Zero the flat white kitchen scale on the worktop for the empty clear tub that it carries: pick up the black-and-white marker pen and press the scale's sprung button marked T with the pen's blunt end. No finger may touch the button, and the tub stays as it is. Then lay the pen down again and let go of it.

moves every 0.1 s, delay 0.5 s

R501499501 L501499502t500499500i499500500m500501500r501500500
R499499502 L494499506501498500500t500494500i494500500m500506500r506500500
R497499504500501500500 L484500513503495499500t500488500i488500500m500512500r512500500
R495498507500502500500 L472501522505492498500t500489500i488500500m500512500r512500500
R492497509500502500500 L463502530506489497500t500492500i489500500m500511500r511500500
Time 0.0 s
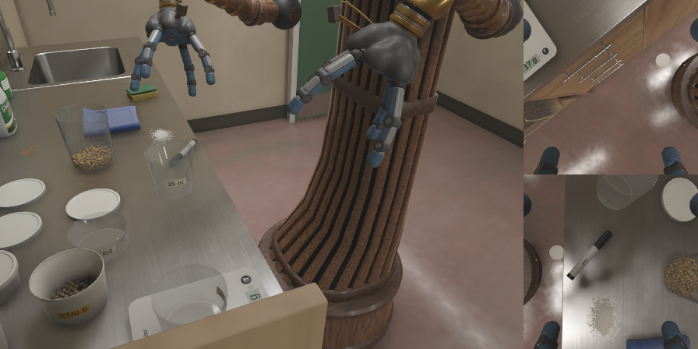C533 R442587496500584446406518528195t500390679i609500679m500609679r391500679e520563594 L534576415450587496458480589195t500610679i610500679m500390679r390500679e635545493

R489497512499503500500 L458502534507487498500t500495500i489500500m500511500r511500500
R487496514499504500500 L458503534507486498500t500495500i489500500m500511500r511500500e476513496
R485495516500505500500 L458503534507486499500t500494500i489500500m500511500r511500500e475512494
R483494518500505500500 L458503534508486499500t500493500i489500500m500511500r511500500e472513496
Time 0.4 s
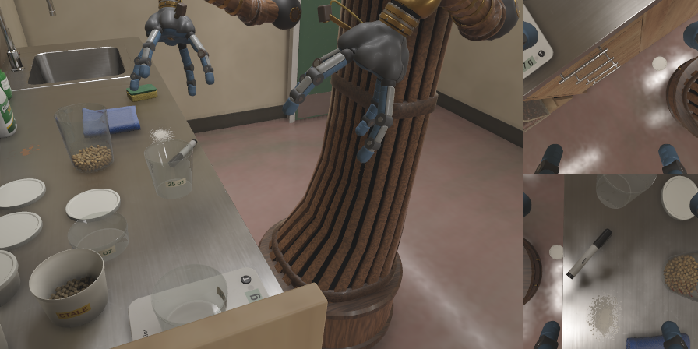C533 R441587497499584446406518529195t500390679i609500679m500609679r391500679e520563594 L527577420452587496452477584177t500599679i598500679m500402679r402500679e631548493

R482495520500506500500 L459504534508486499500t500492500i489500500m500512500r511500500e470512497
R482495522500506500500 L458505533507485500500t500491500i488500500m500512500r512500500e471511497
R481494524500506501500 L458506533508485501500t500491500i488500500m500512500r512500500
R481494525500507501500 L459507534508484501500t500491500i488500500m500512500r512500500
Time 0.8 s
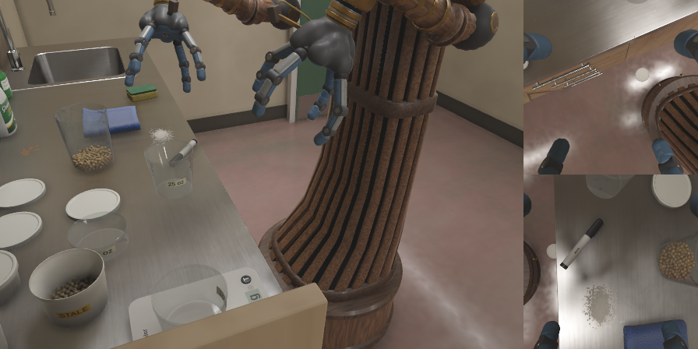C533 R435585502496584445408518535195t500390679i609500679m500609679r391500679e519563594 L508579435455589496434470569157t500591679i585500679m500415679r415500679e620554492

R482494525501507500500 L461508533508484501500t500491500i488500500m500512500r512500500
R482494526501507500500 L462509531508484501500t500491500i488500500m500512500r512500500
R483494525500506500500 L464510528508484501500t500489500i495500500m500505500r505500500
R484494525500506500500 L467511526508484501500t500488500i495500500m500504500r505500500
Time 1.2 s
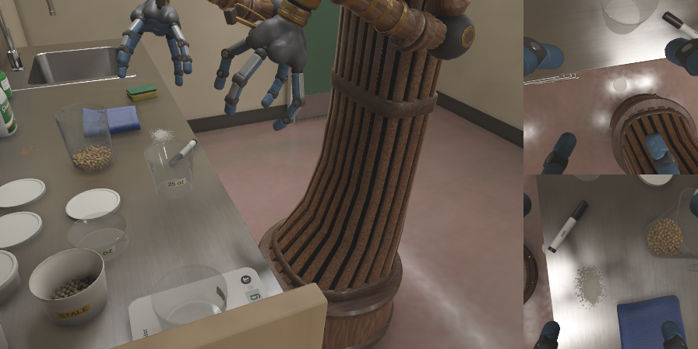C533 R426583512491584446411518543195t500390679i609500679m500609679r391500679e518563595 L489582449457590496420464548132t500580679i571500679m500429679r429500679e607559491

R488495520500505500500 L475509521507487501500t500488500m500502500
R494497512500503500500 L486505512504492500500t500496499i490500498m500510498r510500498
R498498507500502501500 L494503506502495500500t500485496i475500493m500526493r525500493
R499498506500502501500 L495503506502496500500t500495499i496500499m500505499r504500499
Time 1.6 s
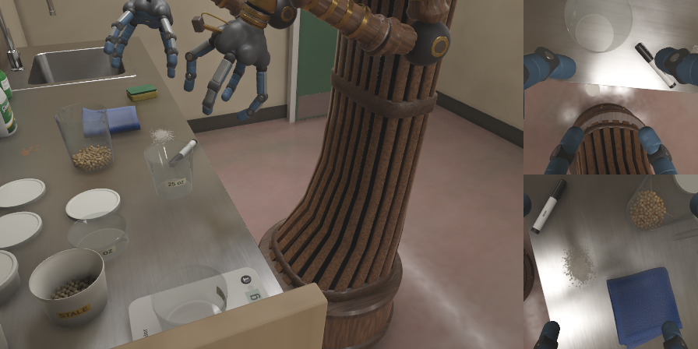C533 R417581523486584447416518552195t500390679i609500679m500609679r391500679e516563596 L471586463458590496411459521107t500568679i558500679m500442679r442500679e594562491

R498498506 L494503506502496500500t500500501i509500502m500491502r491500502
R497498506501501500500 L494503505502496500500
R497499506501502500500 L494504506502496500500e492501507
R498498506 L494503506502496500500e491501513
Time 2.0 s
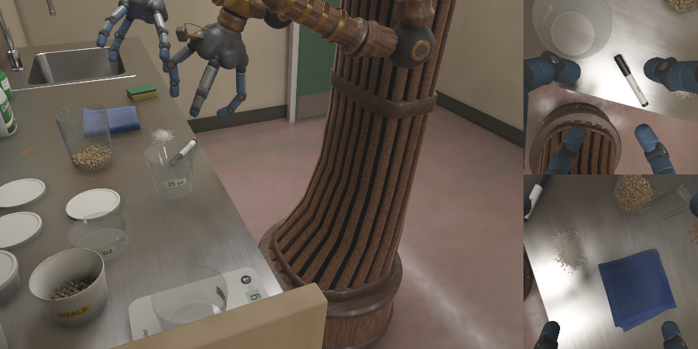C533 R413579529483584448419518556195t500390679i609500679m500609679r391500679e515563596 L463589469458591496409459506091t500558679i552500678m500448678r448500678e589563491

R499498505500501500500 L496502504502496500500r499500500e491500514
R499498504 L497502504502497500500e491500514
R499498503500501500500 L497502504502497500500e491500514
R499498503 L497502503501497499500e491499513
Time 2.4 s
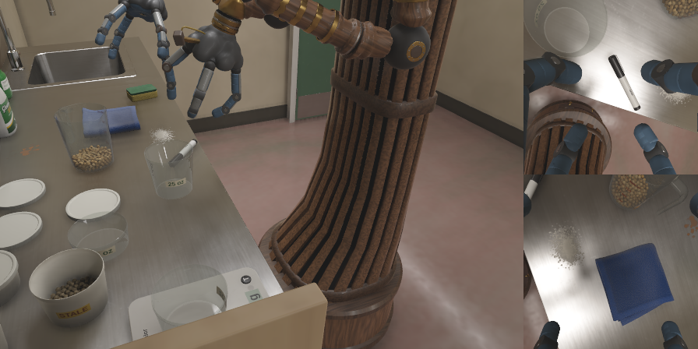C533 R412579532481584449421517558195t500390679i609500679m500609679r391500679e515563596 L460591472459591497409459498091t500555679i555500679m500445679r445500679e585563492

R499499504500501500500 L498502503501497499500e491499513
R499499504 L498503503501497499500e492499513
R500499503 L497502503501497500500e491499513
R500498503500501500500 L497502503501497500500e491498513
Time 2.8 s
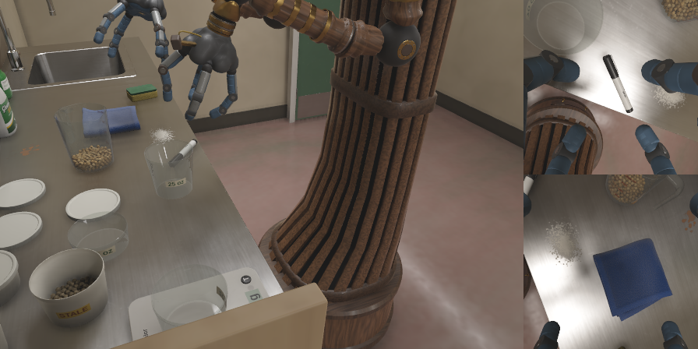C533 R411578534481584449421518559195t500390679i609500679m500609679r391500679e515563596 L458592473460591497409459492092t500556679i556500679m500444679r444500679e583563497

R499498504 L498503503502497500500e491498513
R499498504 L498502503502497500500e491498514
R499499503500501500500 L497502503501497499500e490498514
R499499503 L496503504501496499500e488497515
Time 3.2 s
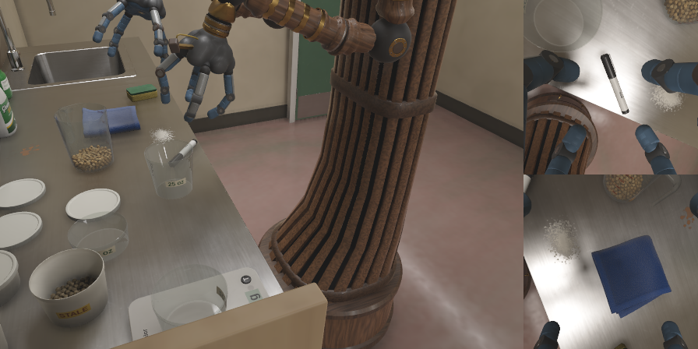C533 R410578535480584449422518560195t500390679i609500679m500609679r391500679e515563596 L456594475461592497409461486092t500556679i556500679m500444679r444500679e578563504

R499498504500501501500 L496504504502495498500e486496518
R499498504 L496505504502495498500e484495520
R500498504500501500500 L496505503502495498500e484494520
R500498504 L496505504502495498500e484493519
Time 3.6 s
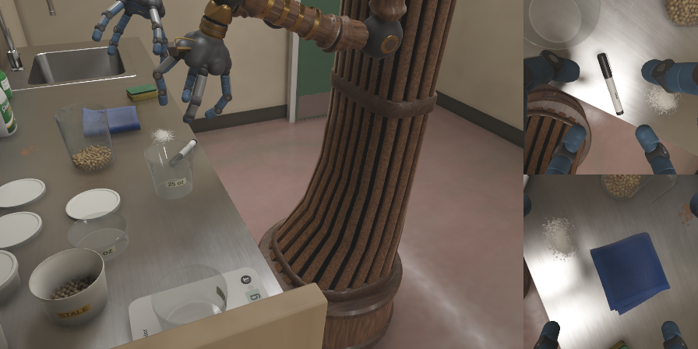C533 R409578537480584450423518561195t500390679i609500679m500609679r391500679e514563596 L454595476463593497409463481092t500556679i556500679m500444679r444500679e574562511

R499498504500501500500 L496505504502494498500e483492520
R499499503 L495508504503492496500e477489525
R499499503500501500500 L495509504503491494500e470486529
R500499503 L496508503502492494500e472486525
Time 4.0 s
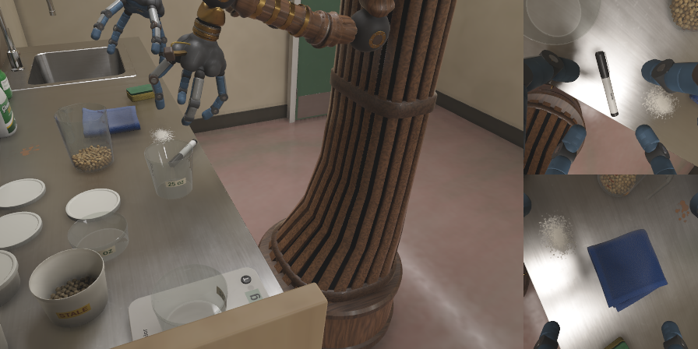C533 R408577538479584450424517562195t500390679i609500679m500609679r391500679e514563596 L452597478466594497409466474092t500556679i556500679m500444679r444500679e570560517

R501499501 L497506503501494496500e478489518
L499503501501497498500e487493510
hold
hold
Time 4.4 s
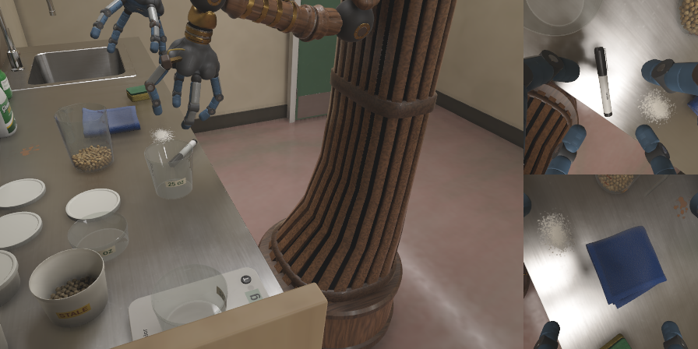C533 R407577540478584450425518563195t500390679i609500679m500609679r391500679e514563597 L450601479473596498411474461092t500556679i556500679m500444679r444500679e558555531

hold
hold
hold
R501499500
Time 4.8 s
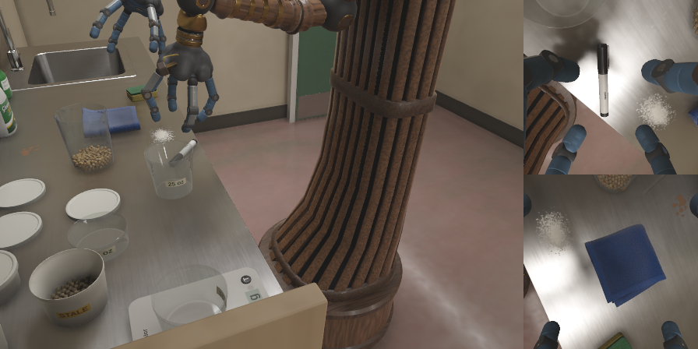C533 R407577541478584450425518563195t500390679i609500679m500609679r391500679e514563597 L448603480478597499413479456092t500556679i556500679m500444679r444500679e552552536

R502498500 L503499500
hold
hold
hold
hold
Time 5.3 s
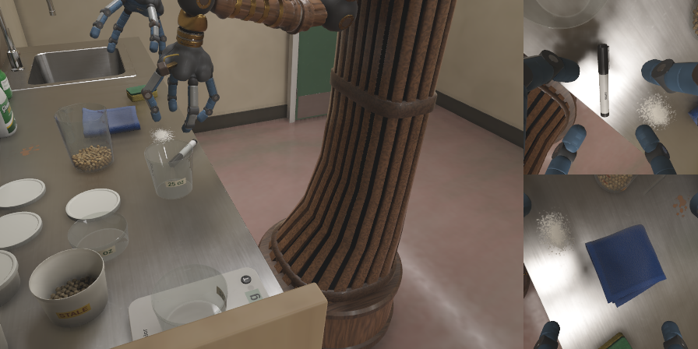C533 R407577541478584450425518563195t500390679i609500679m500609679r391500679e514563597 L448603480477597498413479456092t500556679i556500679m500444679r444500679e552552536

L500507502500499497500t500496500i496500500m500504500r504500500e488494507
L498515505500499494500t500490500i491500500m500510500r509500500e478487515
L497521507500500492500t500488500i488500500m500512500r512500500e472482520
L498525507501500492500t500488500i488500500m500512500r512500500e468478520
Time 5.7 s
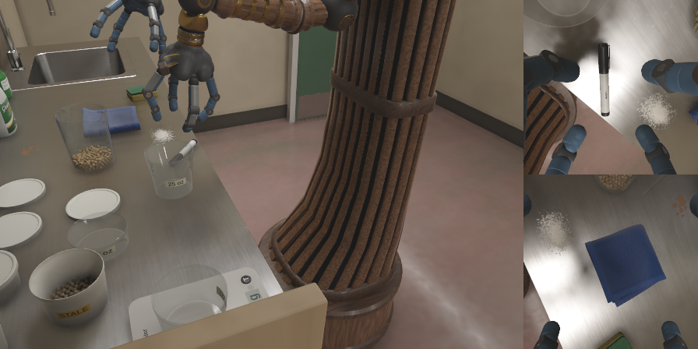C533 R407577541478584450425518563195t500390679i609500679m500609679r391500679e514563597 L449603480477597498413479456092t500556679i556500679m500444679r444500679e552552536

L498528506501500491500t500493500i489500500m500511500r512500500e466477518
R502499499 L499529504500500491500t500491497i487500496m500513496r513500496e466479512
L500527502500499493500t500498500i498500500m500502500r501500500e476488503
L500523502500499495500t500497500i496500499m500504499r504500499
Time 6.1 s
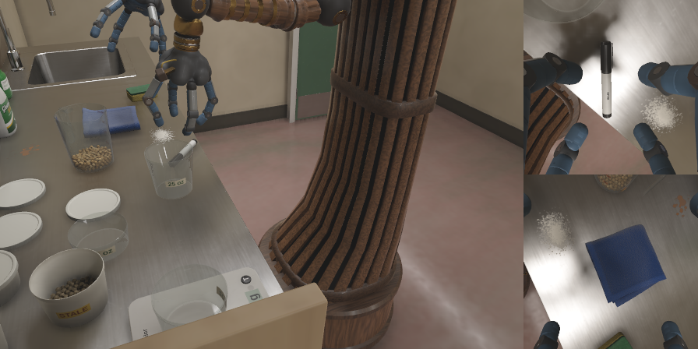C533 R407577541478584450425518563195t500390679i609500679m500609679r391500679e514563597 L448609482485599499411486456075t500547679i548500679m500452679r452500679e545547542

L501519501t500486494i480500491m500520491r520500491
L502515500t500500501i500500501m500499501r500500501
L502510500t500495498i493500497m500508497r507500497
L501505500t500508503i512500505m500488505r488500505
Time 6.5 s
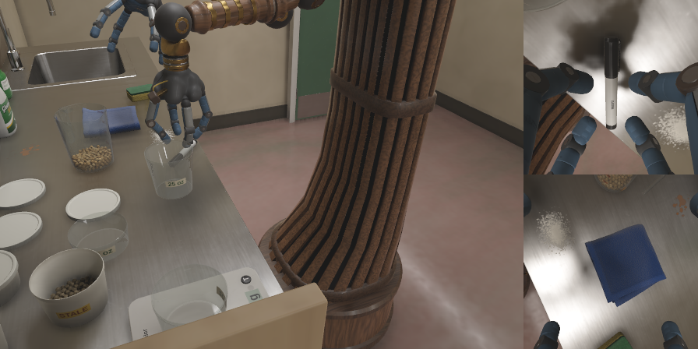C533 R407577541478584450425518563195t500390679i609500679m500609679r391500679e514563597 L447621484497600500411497455053t500537677i536500677m500465677r465500677e533539547

L501502500t500505502i508500503
hold
hold
Lr499500501
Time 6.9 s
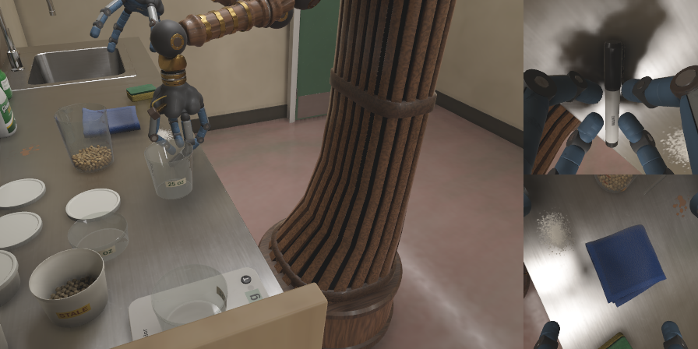C533 R407577541478584450425518563195t500390679i609500679m500609679r391500679e514563597 L447629485501600500411501455042t500532677i529500676m500471676r471500676e530539545

Lt500497500i498500500m500502500r502500500
L501500499t500495500i496500500m500504500r504500500
L501501499t500495500i496500500r505500500
Lt500495500i496500500m500504500r504500500
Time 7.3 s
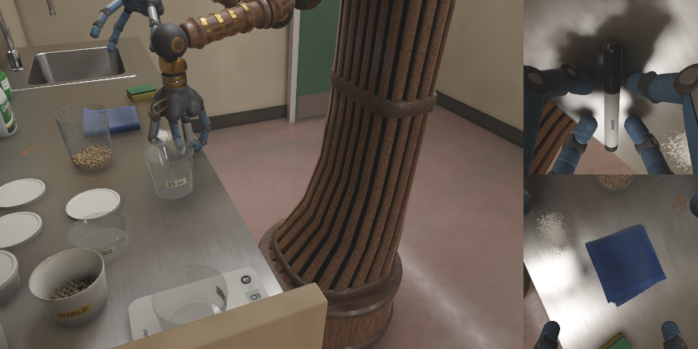C533 R407577541478584450425518563195t500390679i609500679m500609679r391500679e514563597 L447630485500600500411500455054t500537679i537500679m500463678r463500679e530539545

Lt500495500i496500500m500504500r505500500
Lt500495500i496500500m500504500r505500500
Lt500495500i495500500m500504500r505500500
Lt500495500i495500500m500504500r505500500
Lt500495500i495500500m500504500r505500500
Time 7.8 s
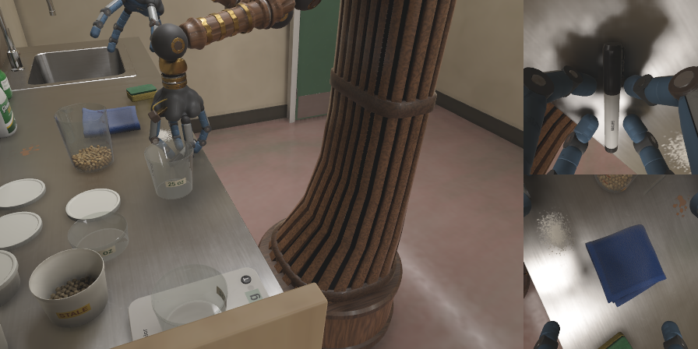C533 R407577541478584450425518563195t500390679i609500679m500609679r391500679e514563597 L447630485500600500411500455044t500531679i533500679m500467678r468500679e530539545

Lt500495500i495500500m500504500r505500500
L501501500t500494500i501500500m500504500r505500500
Lt500499500m500505501r505500500
L502502500t500498499i497501499m500501500r502500499
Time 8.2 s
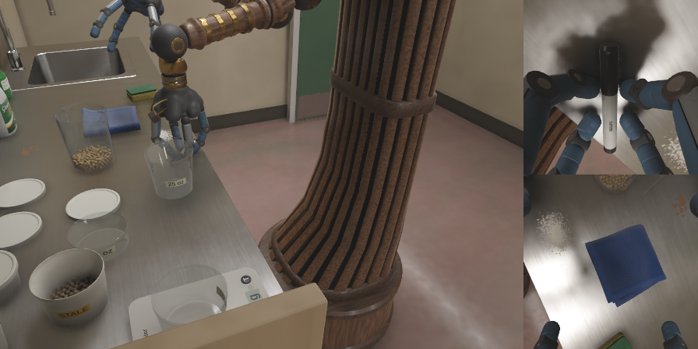C533 R407577541478584450425518563195t500390679i609500679m500609679r391500679e514563597 L447630485500600500411500455033t500525679i528500679m500472679r473500679e530539545

Lt500495497i489501496m500507496r507500496
L501503499t500490495i483501493m499512493r512499493
Lt500488494i481501491m499515492r515499492
L502501500i483502492
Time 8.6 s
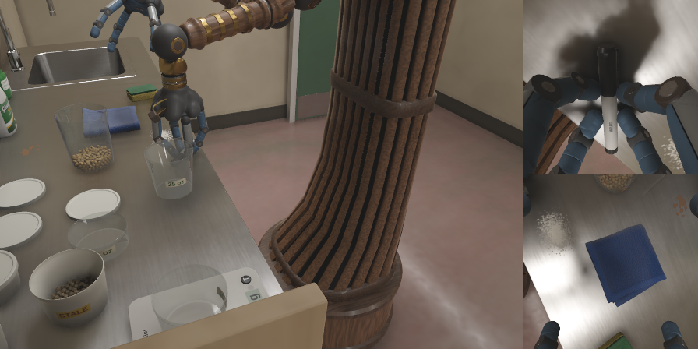C533 R407577541478584450425518563195t500390679i609500679m500609679r391500679e514563597 L447630485500600500411500455026t500521680i527499679m500475679r478500679e530539545

L504493500r512498494
L506482500t500491495i487505493r511497494
L510468498t500490495e504496508
L514458495500501501500e506497509
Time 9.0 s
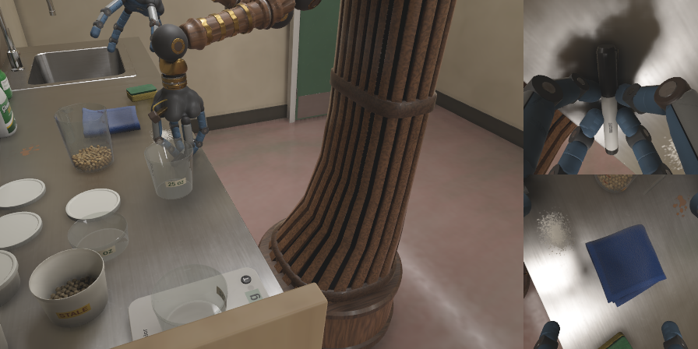C533 R407577541478584450425518563195t500390679i609500679m500609679r391500679e514563597 L447631485500600500411500455022t500519678i524498679m501477678r480501678e530539545

L518454489498503503500e511499508
L522454482497504505500i487507493m497514492r511496494e516502506
L526458474496506507500e521507502
L527462468494508509500e525512497
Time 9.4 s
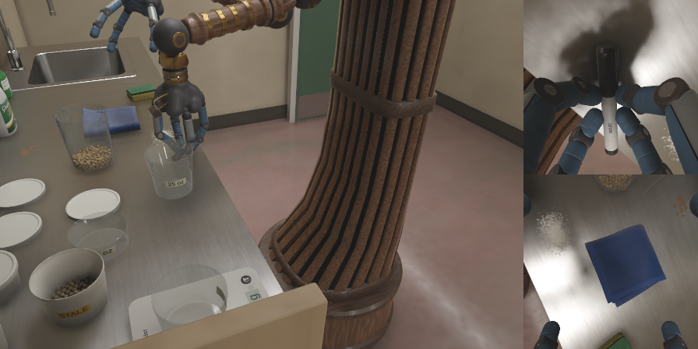C533 R407577541478584450425518563195t500390679i609500679m500609679r391500679e514563597 L448625485500600500411500455021t500518678i522497678m501478678r482502677e531539546

L528468463493509510500t500490494i487507493m496513493r511495494
L528473460493509510500
L527477456493508509500
L525481453492508509500i487508493r510494494
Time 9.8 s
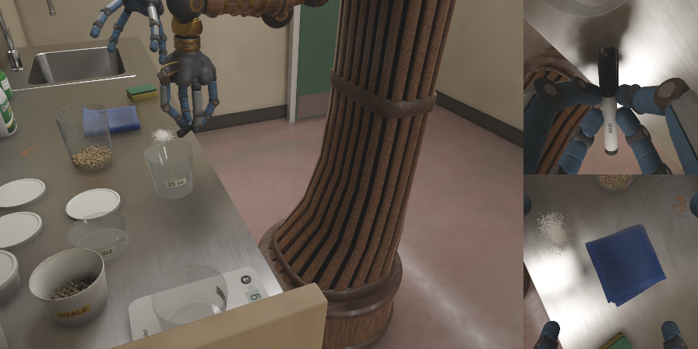C533 R407577541478584450425518563195t500390679i609500679m500609679r391500679e514563597 L458603477491600496408490461021t500519678i522497678m501478677r482502677e540540551

L524486451492508509500
L523490450492507509500
L521493449492507509500i488509494m495513493r510493495
L520496448492507508500
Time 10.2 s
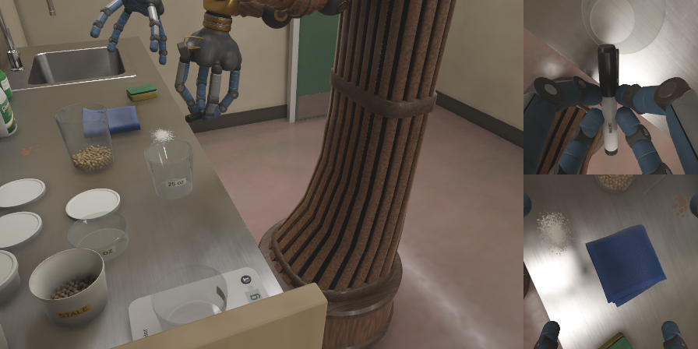C533 R407577541478584450425518563195t500390679i609500679m500609679r391500679e514563597 L467592463477597488407474474021t500519678i522497678m501478677r482502677e549544549

L519498448492506508500
L517501448491506508500
L515503448491506508500i487510493
L514506447491506508500
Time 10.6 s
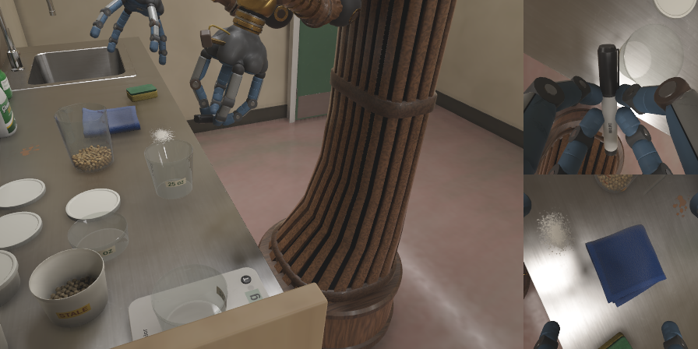C533 R407577541478584450425518563195t500390679i609500679m500609679r391500679e514563597 L477586441462590481409459489021t500519678i522498678m501478677r482502677e555550541

L513508447490506508500
L511511448490505509500
L509514449489505509500t501489494i487511493m494513493r510492495
L507517450488506509500
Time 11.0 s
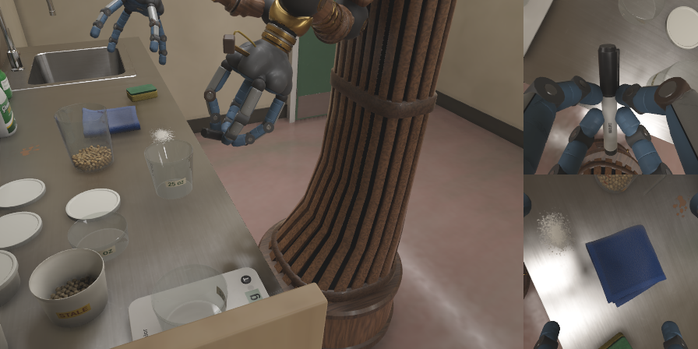C533 R407577541478584450425518563195t500390679i609500679m500609679r391500679e514563597 L484586414447581474415447506021t500519678i522498678m501478677r481501677e559557526

L504521452487506509500e505505471
L501524456486506510500
L499525466486505509500
L498524477487504508500t501489494m493513493
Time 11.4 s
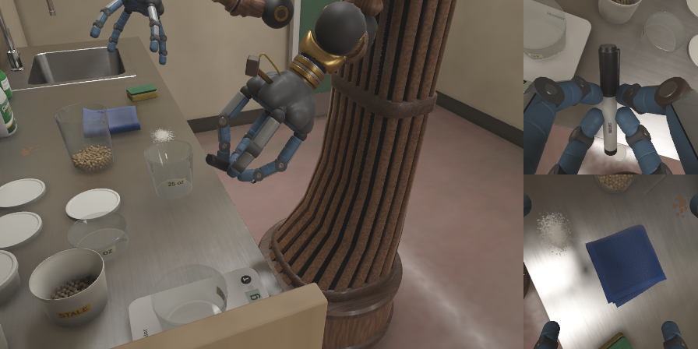C533 R407577540478584450425518563195t500390679i609500679m500609679r391500679e514563597 L488590390435569468424439522021t500519678i522498678m501478677r481501677e562561511

L496519489490503506500
L497513497493501504500
L498507501
Lt501489494m492513493r510491495
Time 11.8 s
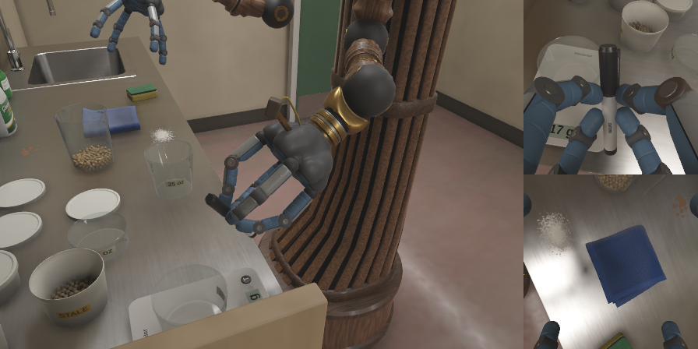C533 R407577540478584450425518563195t500390679i609500679m500609679r391500679e514563597 L488598372424554463435435539021t500519678i522498678m502478677r482501677e564563501

hold
hold
hold
hold
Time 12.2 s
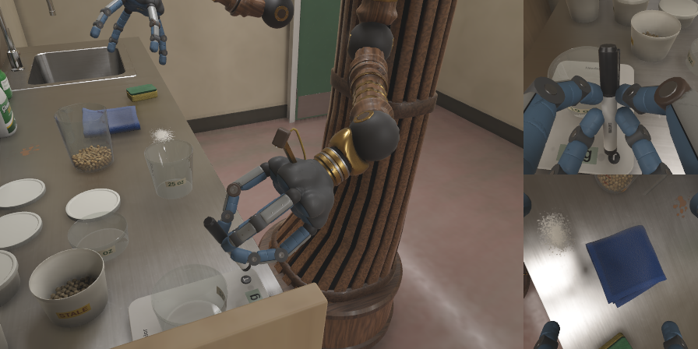C533 R407577540478584450425518563195t500390679i609500679m500609679r391500679e514563597 L487605366419542459441436550021t500519678i522498678m501478677r481501677e566564496

L501499502
hold
L500499502t501489494m491513492r510491494
hold
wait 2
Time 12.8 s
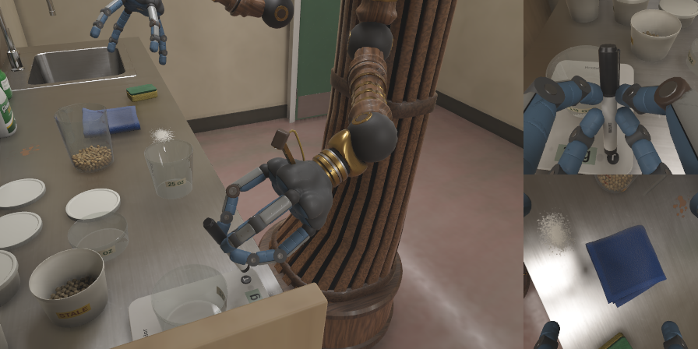C533 R407577540478584450425518563195t500390679i609500679m500609679r391500679e514563597 L487605367419543459441436550021t500519678i522498678m501478677r481501678e566564497

L503502502
L505506503
L505509504
L504510503
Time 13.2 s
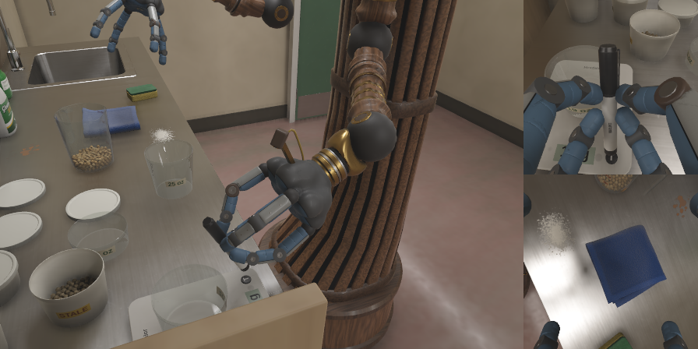C533 R407577540478584450425518563195t500390679i609500679m500609679r391500679e514563597 L487605367419543459441436550021t500519678i522498678m501478677r481501677e566564497

L502509502
L501507502
L501505501
L501505501
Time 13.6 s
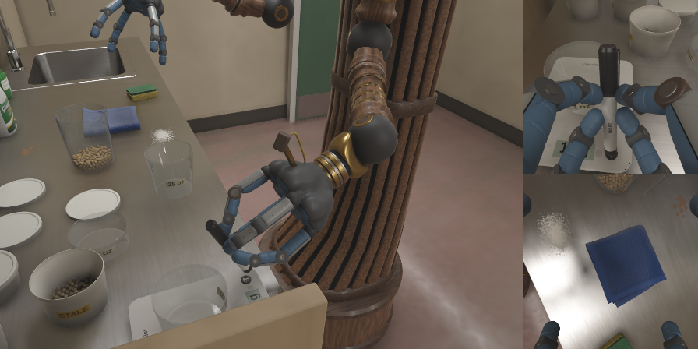C533 R407577540478584450425518563195t500390679i609500679m500609679r391500679e514563597 L488608368419543459441436550021t500519678i522498678m501478677r481501677e566563498

L501504501
L501503501
hold
Lt501488494m490513493
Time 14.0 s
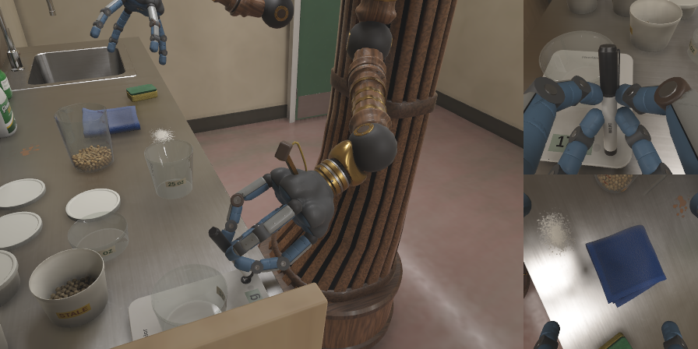C533 R407577540478584450425518563195t500390679i609500679m500609679r391500679e514563597 L488611368419543459441436550021t500519678i522498678m501478677r481501677e566563498

Lt501488494
Lt501488493
hold
L501495501
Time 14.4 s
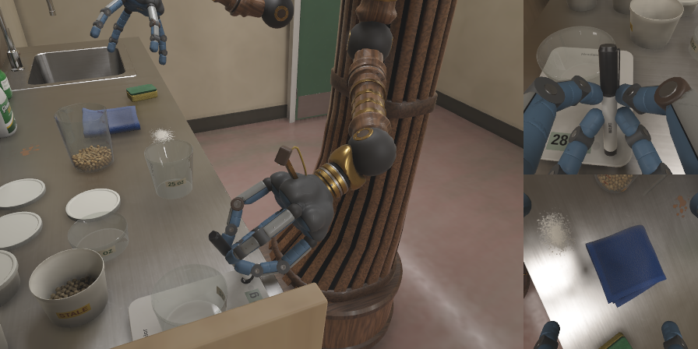C533 R407577540478584450425518563195t500390679i609500679m500609679r391500679e514563597 L488613368419543459441436550021t500519678i522498678m501478677r482501677e566563497

L502489501
L503483503503499498500t501488494
L504480507507498496500t501488494
L504476516510497494500t501488494
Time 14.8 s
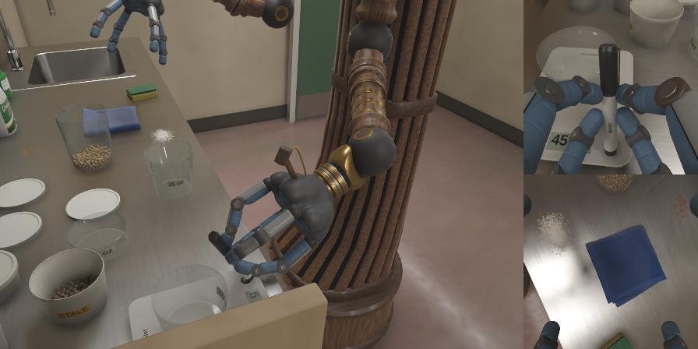C533 R407577540478584450425518563195t500390679i609500679m500609679r391500679e514563597 L488613368419543459441436550021t500519678i522498678m501478677r482501677e566563497

L503474524511496493500t501488493e492498517
L501474532511495492500t501488493
L499475539511495492500t501488493
L496478542511495492500t501488493
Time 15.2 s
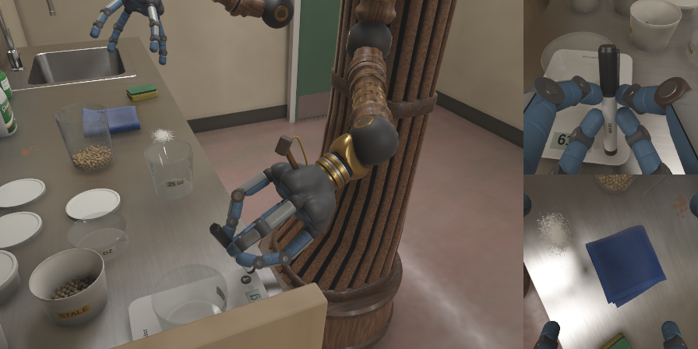C533 R407577540478584450425518563195t500390679i609500679m500609679r391500679e514563597 L489607370421547460438436545021t500519678i521498678m501478677r481501677e566563499

L495482542510496493500t501488493
L494487537508497494500t501488493e493494521
L495491530506497496500t501488493
L497495517504498498500t501488493
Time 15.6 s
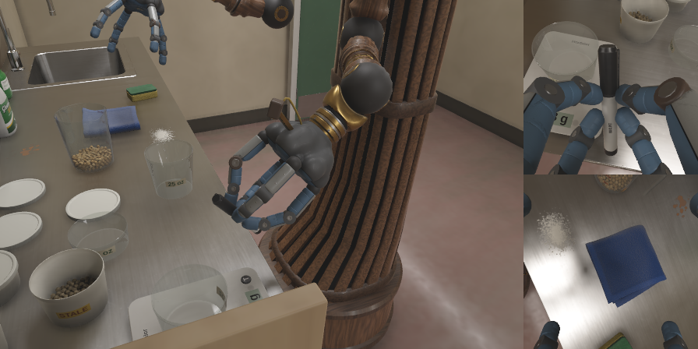C533 R407577540478584450425518563195t500390679i609500679m500609679r391500679e514563597 L490596383430562464428437530021t500519678i521498678m501478677r481501677e562562510

L499498506t501488493
Lt501488493
Lt501488493
Lt501488493
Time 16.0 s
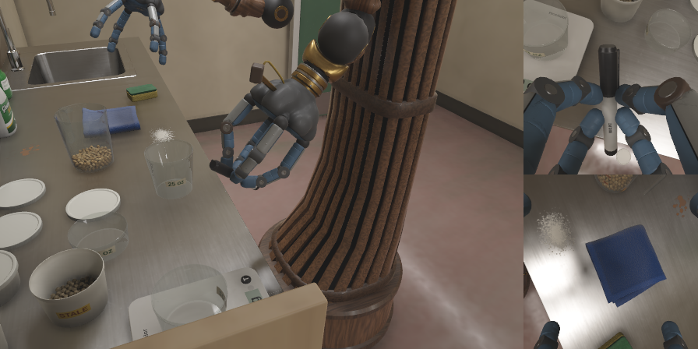C533 R407577541478584450425518563195t500390679i609500679m500609679r391500679e514563597 L488591398438572468422441519021t500519678i521498678m501478677r481501677e560560518

Lt501488493
L500498507501500499500t501488493
L497495519503498497500t501488493
L493493532505496495500t501488493
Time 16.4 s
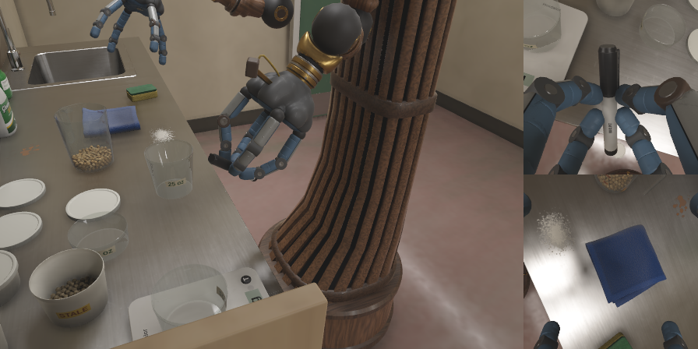C533 R407577540478584450425518563195t500390679i609500679m500609679r391500679e514563597 L488590400439573469421441516021t500519678i521498678m501478677r481501677e559559520

L490492541507495494500t501488493
L488493546508495494500t501488493
L486494548508495493500t501488493e494489524
L485496548508495492500t501488493e493488524
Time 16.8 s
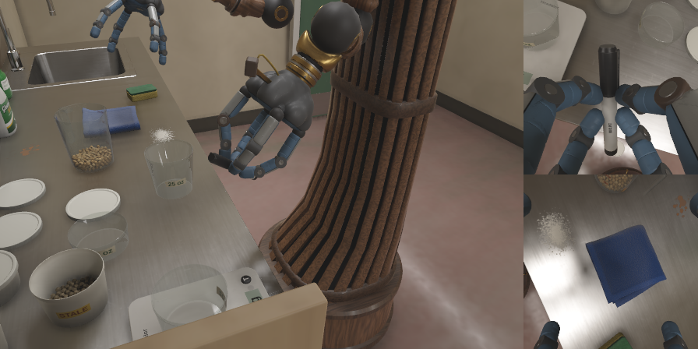C533 R407577540478584450425518563195t500390679i609500679m500609679r391500679e514563597 L487590403440574470420442515021t500519678i521498678m501478677r481501677e559559521

L484499547508494492500t501488493e493489522
L482501547508494493500t501488493
L481503546507494493500t501488493
L480506545507494492500t501488493
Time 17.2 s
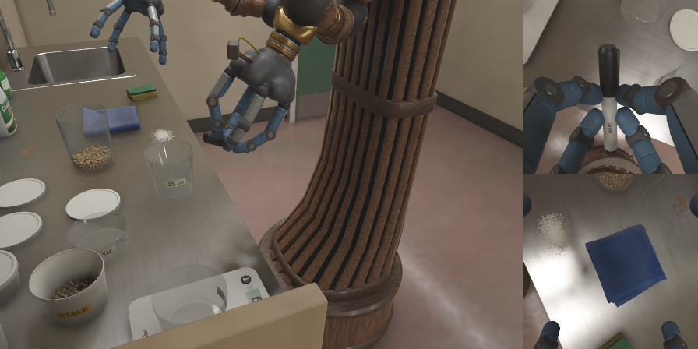C533 R407577541478584450425518563195t500390679i609500679m500609679r391500679e514563597 L482587424451583475414450501021t500519678i521498678m501478677r481501677e557553534

L479508544508494491500t501488493
L478511542507493491500t502488493
L477515541507493491500t502488493
L475519538507493491500t502488493
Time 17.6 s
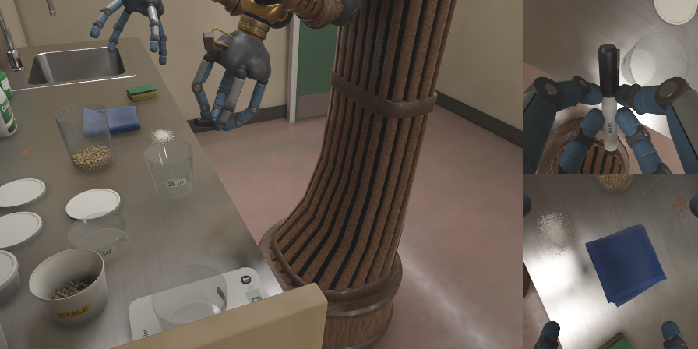C533 R407577541478584450425518563195t500390679i609500679m500609679r391500679e514563597 L474588445463591480409461488021t500519678i521498678m501478677r481501677e554548544

L475522535507492491500t502488493
L476527532507492491500t502488493
L476532527506493492500t502488493e472490498
L477536521504494493500t502488493e476494492
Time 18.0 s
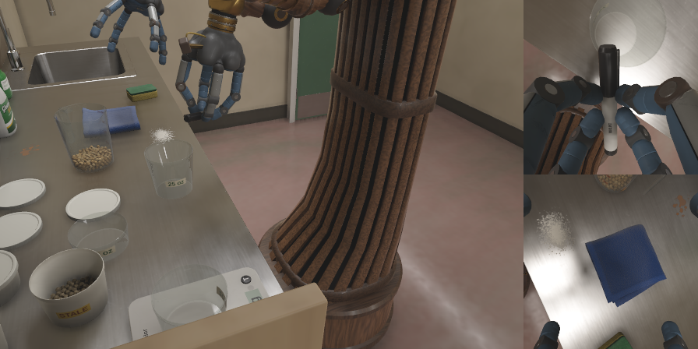C533 R407577541478584450425518563195t500390679i609500679m500609679r391500679e514563597 L464593465479597487406476474021t500519678i521498678m501478677r481501677e547542551

L480540515503496495500t502488493e481498490
L484540510502498498500t502488493e487502489
L490536505t502488493
L494528501t502488493
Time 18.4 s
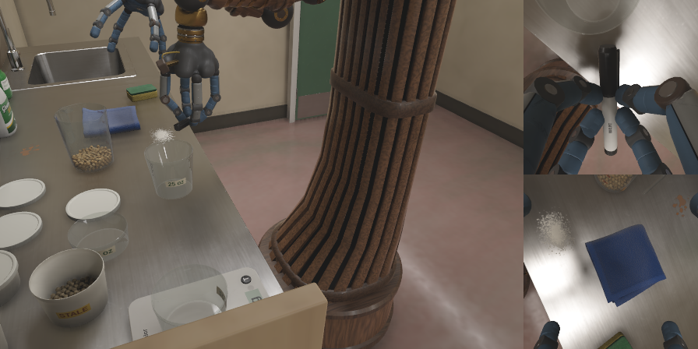C533 R407577541478584450425518563195t500390679i609500679m500609679r391500679e514563597 L453606479494600495408493462021t500519678i521498678m501478677r481501677e535536552

L498520499500500502500t502488493
L500512499t502488493
L500506499t502488493
L501503499t502488493
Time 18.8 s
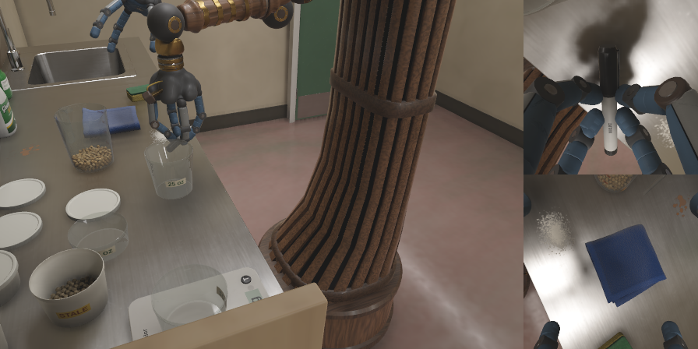C533 R407577541478584450425518563195t500390679i609500679m500609679r391500679e514563597 L445623485501600498409500457021t500519678i521498678m501478677r481501677e528536548

Lt502488493
Lt502488493
Lt502488493
Lt502488493
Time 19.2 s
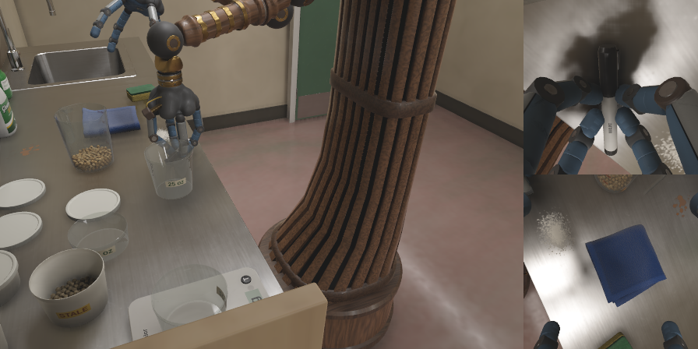C533 R407577541478584450425518563195t500390679i609500679m500609679r391500679e514563597 L444630484500600498410499457021t500519678i521498678m501478677r481501677e527537546

Lt502488493
Lt502488493
L502499498t502488493
Lt502488493
Lt502488493
Lt502488493
Lt502488493
Lt501491495i490508495m493510495r507496496
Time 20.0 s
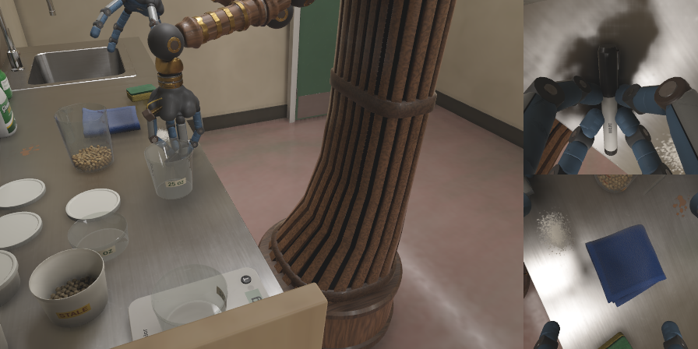C533 R407577541478584450425518563195t500390679i609500679m500609679r391500679e514563597 L444630484499600498409498458021t500519678i521498678m501478677r481501677e528538546

Lt500497499i497503499m498504499r503498499
L501498500t500501500i501500500m500499500r499500500
L501496500t500501500m500499500
L502495499t500502500i502501500m499498500r498499500
L502490499t500502500i502501500m499497500r497499500
L503484500t500507500i506502500m499494500r493499500
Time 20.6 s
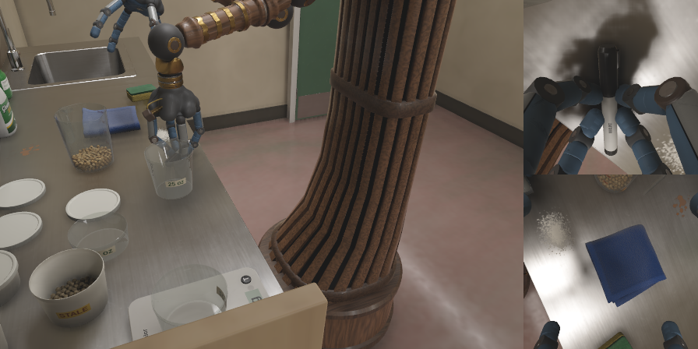C533 R407577541478584450425518563195t500390679i609500679m500609679r391500679e514563597 L444630484499600498410498457021t500519678i522498678m501478677r481502677e528538545

L505478500500500504500t500514500i513502500m499487501r487499501e508499507
L507473499500500508500t500517500i517502500m499483501r483499501e517501511
L512467500500500511500t500518500i519501501m499481501r481499501e523500515
L517463500500500513500t500517500i518501501m500481500r480499501
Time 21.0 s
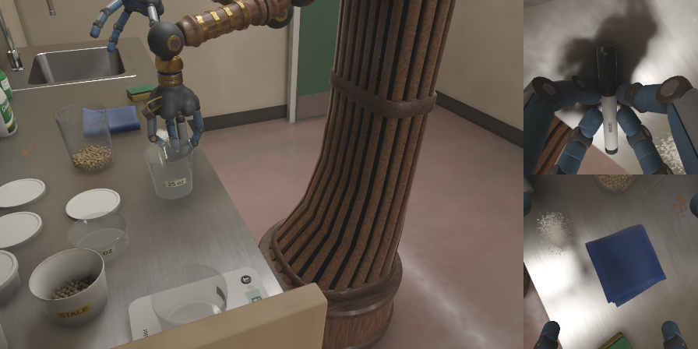C533 R407577541478584450425518563195t500390679i609500679m500609679r391500679e514563597 L444629484499600498410498457026t500521679i524497678m502476678r479502677e528537546

L520462500500500514500t500517500i518501500m500481500r480499500e524489526
L523464500501500513500t500514500i514500500m500485500r484500500e518481530
L524468500500500511500i508500500m500492500r490500500e520485524
L524473500500500510500m500498500e523492517
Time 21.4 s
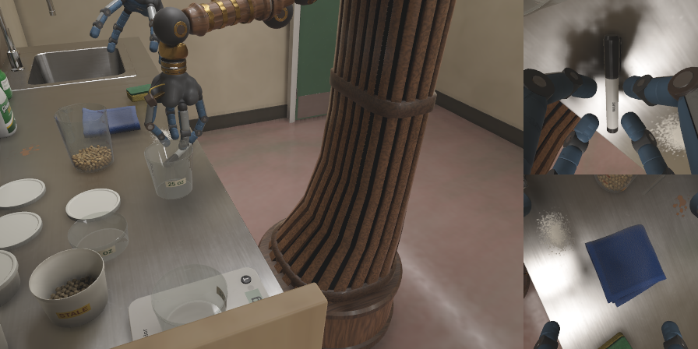C533 R407577541478584450425518563195t500390679i609500679m500609679r391500679e514563597 L446618484490600498410490457056t500537679i538499678m500462679r465501678e535537552

L521479500500500508500
L517485499500500506500i501500500
L510492500
hold
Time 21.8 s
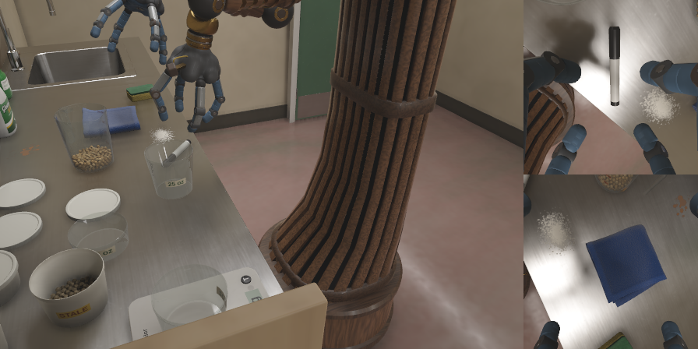C533 R407577541478584450425518563195t500390679i609500679m500609679r391500679e514563597 L453603484472596498413474458094t500556679i556500679m500443679r445500679e544532562

L501500499
hold
hold
hold
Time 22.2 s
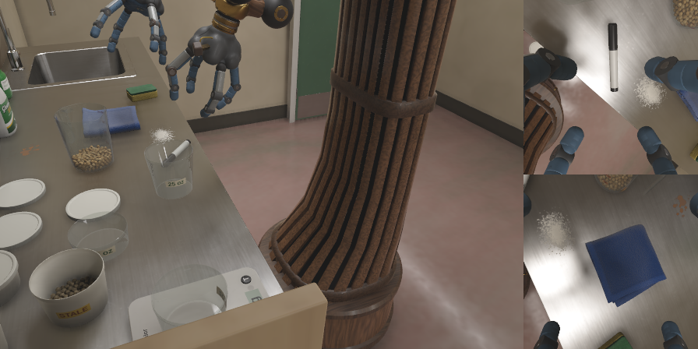C533 R407577541478584450425518563195t500390679i609500679m500609679r391500679e514563597 L461593485459591498418462458100t500560679i559500679m500440679r441500679e554529568

hold
hold
hold
hold
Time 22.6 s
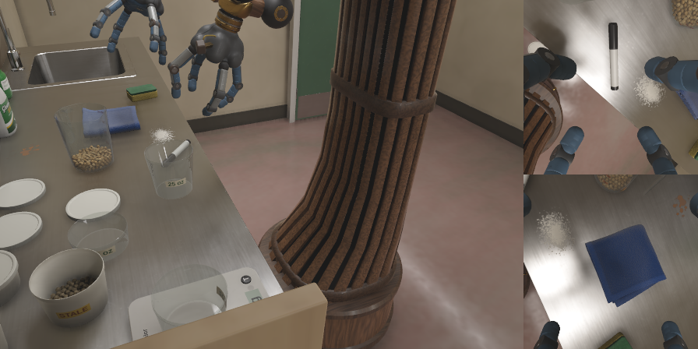C533 R407577541478584450425518563195t500390679i609500679m500609679r391500679e514563597 L461593485459591498418462458100t500560679i560500679m500440679r441500679e554529568

L502500500500500501500
hold
hold
L501499499
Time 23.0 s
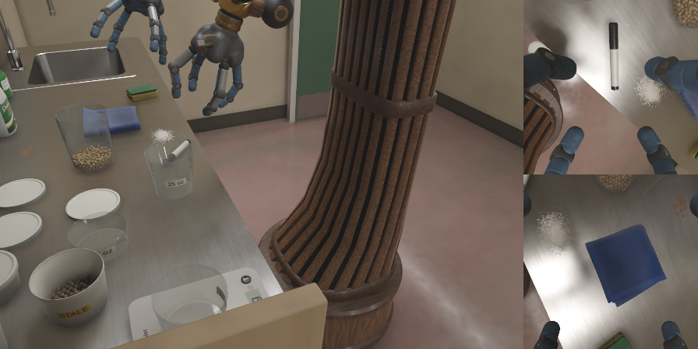C533 R407577541478584450425518563195t500390679i609500679m500609679r391500679e514563597 L462593485459591498418462458100t500560679i560500679m500440679r441500679e554529568

hold
hold
hold
hold
hold
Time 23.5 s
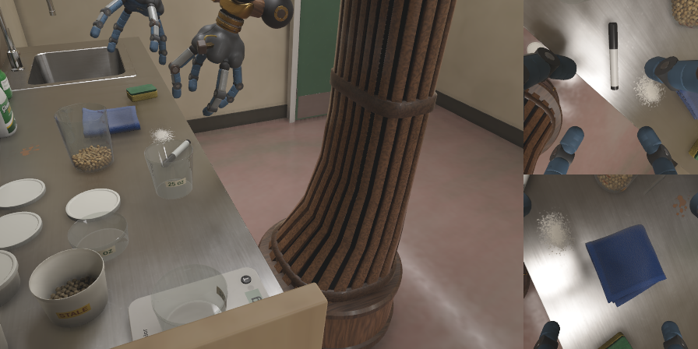C533 R407577541478584450425518563195t500390679i609500679m500609679r391500679e514563597 L462593485459591498418462458100t500560679i560500679m500440679r441500679e555529569

hold
hold
hold
hold
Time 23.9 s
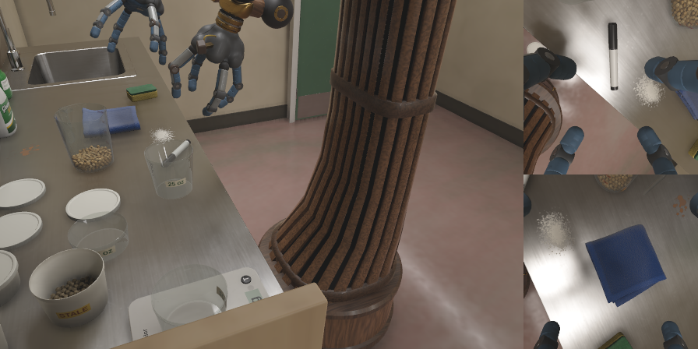C533 R407577541478584450425518563195t500390679i609500679m500609679r391500679e514563597 L462593485459591498418462458100t500560679i560500679m500440679r441500679e554529568

done
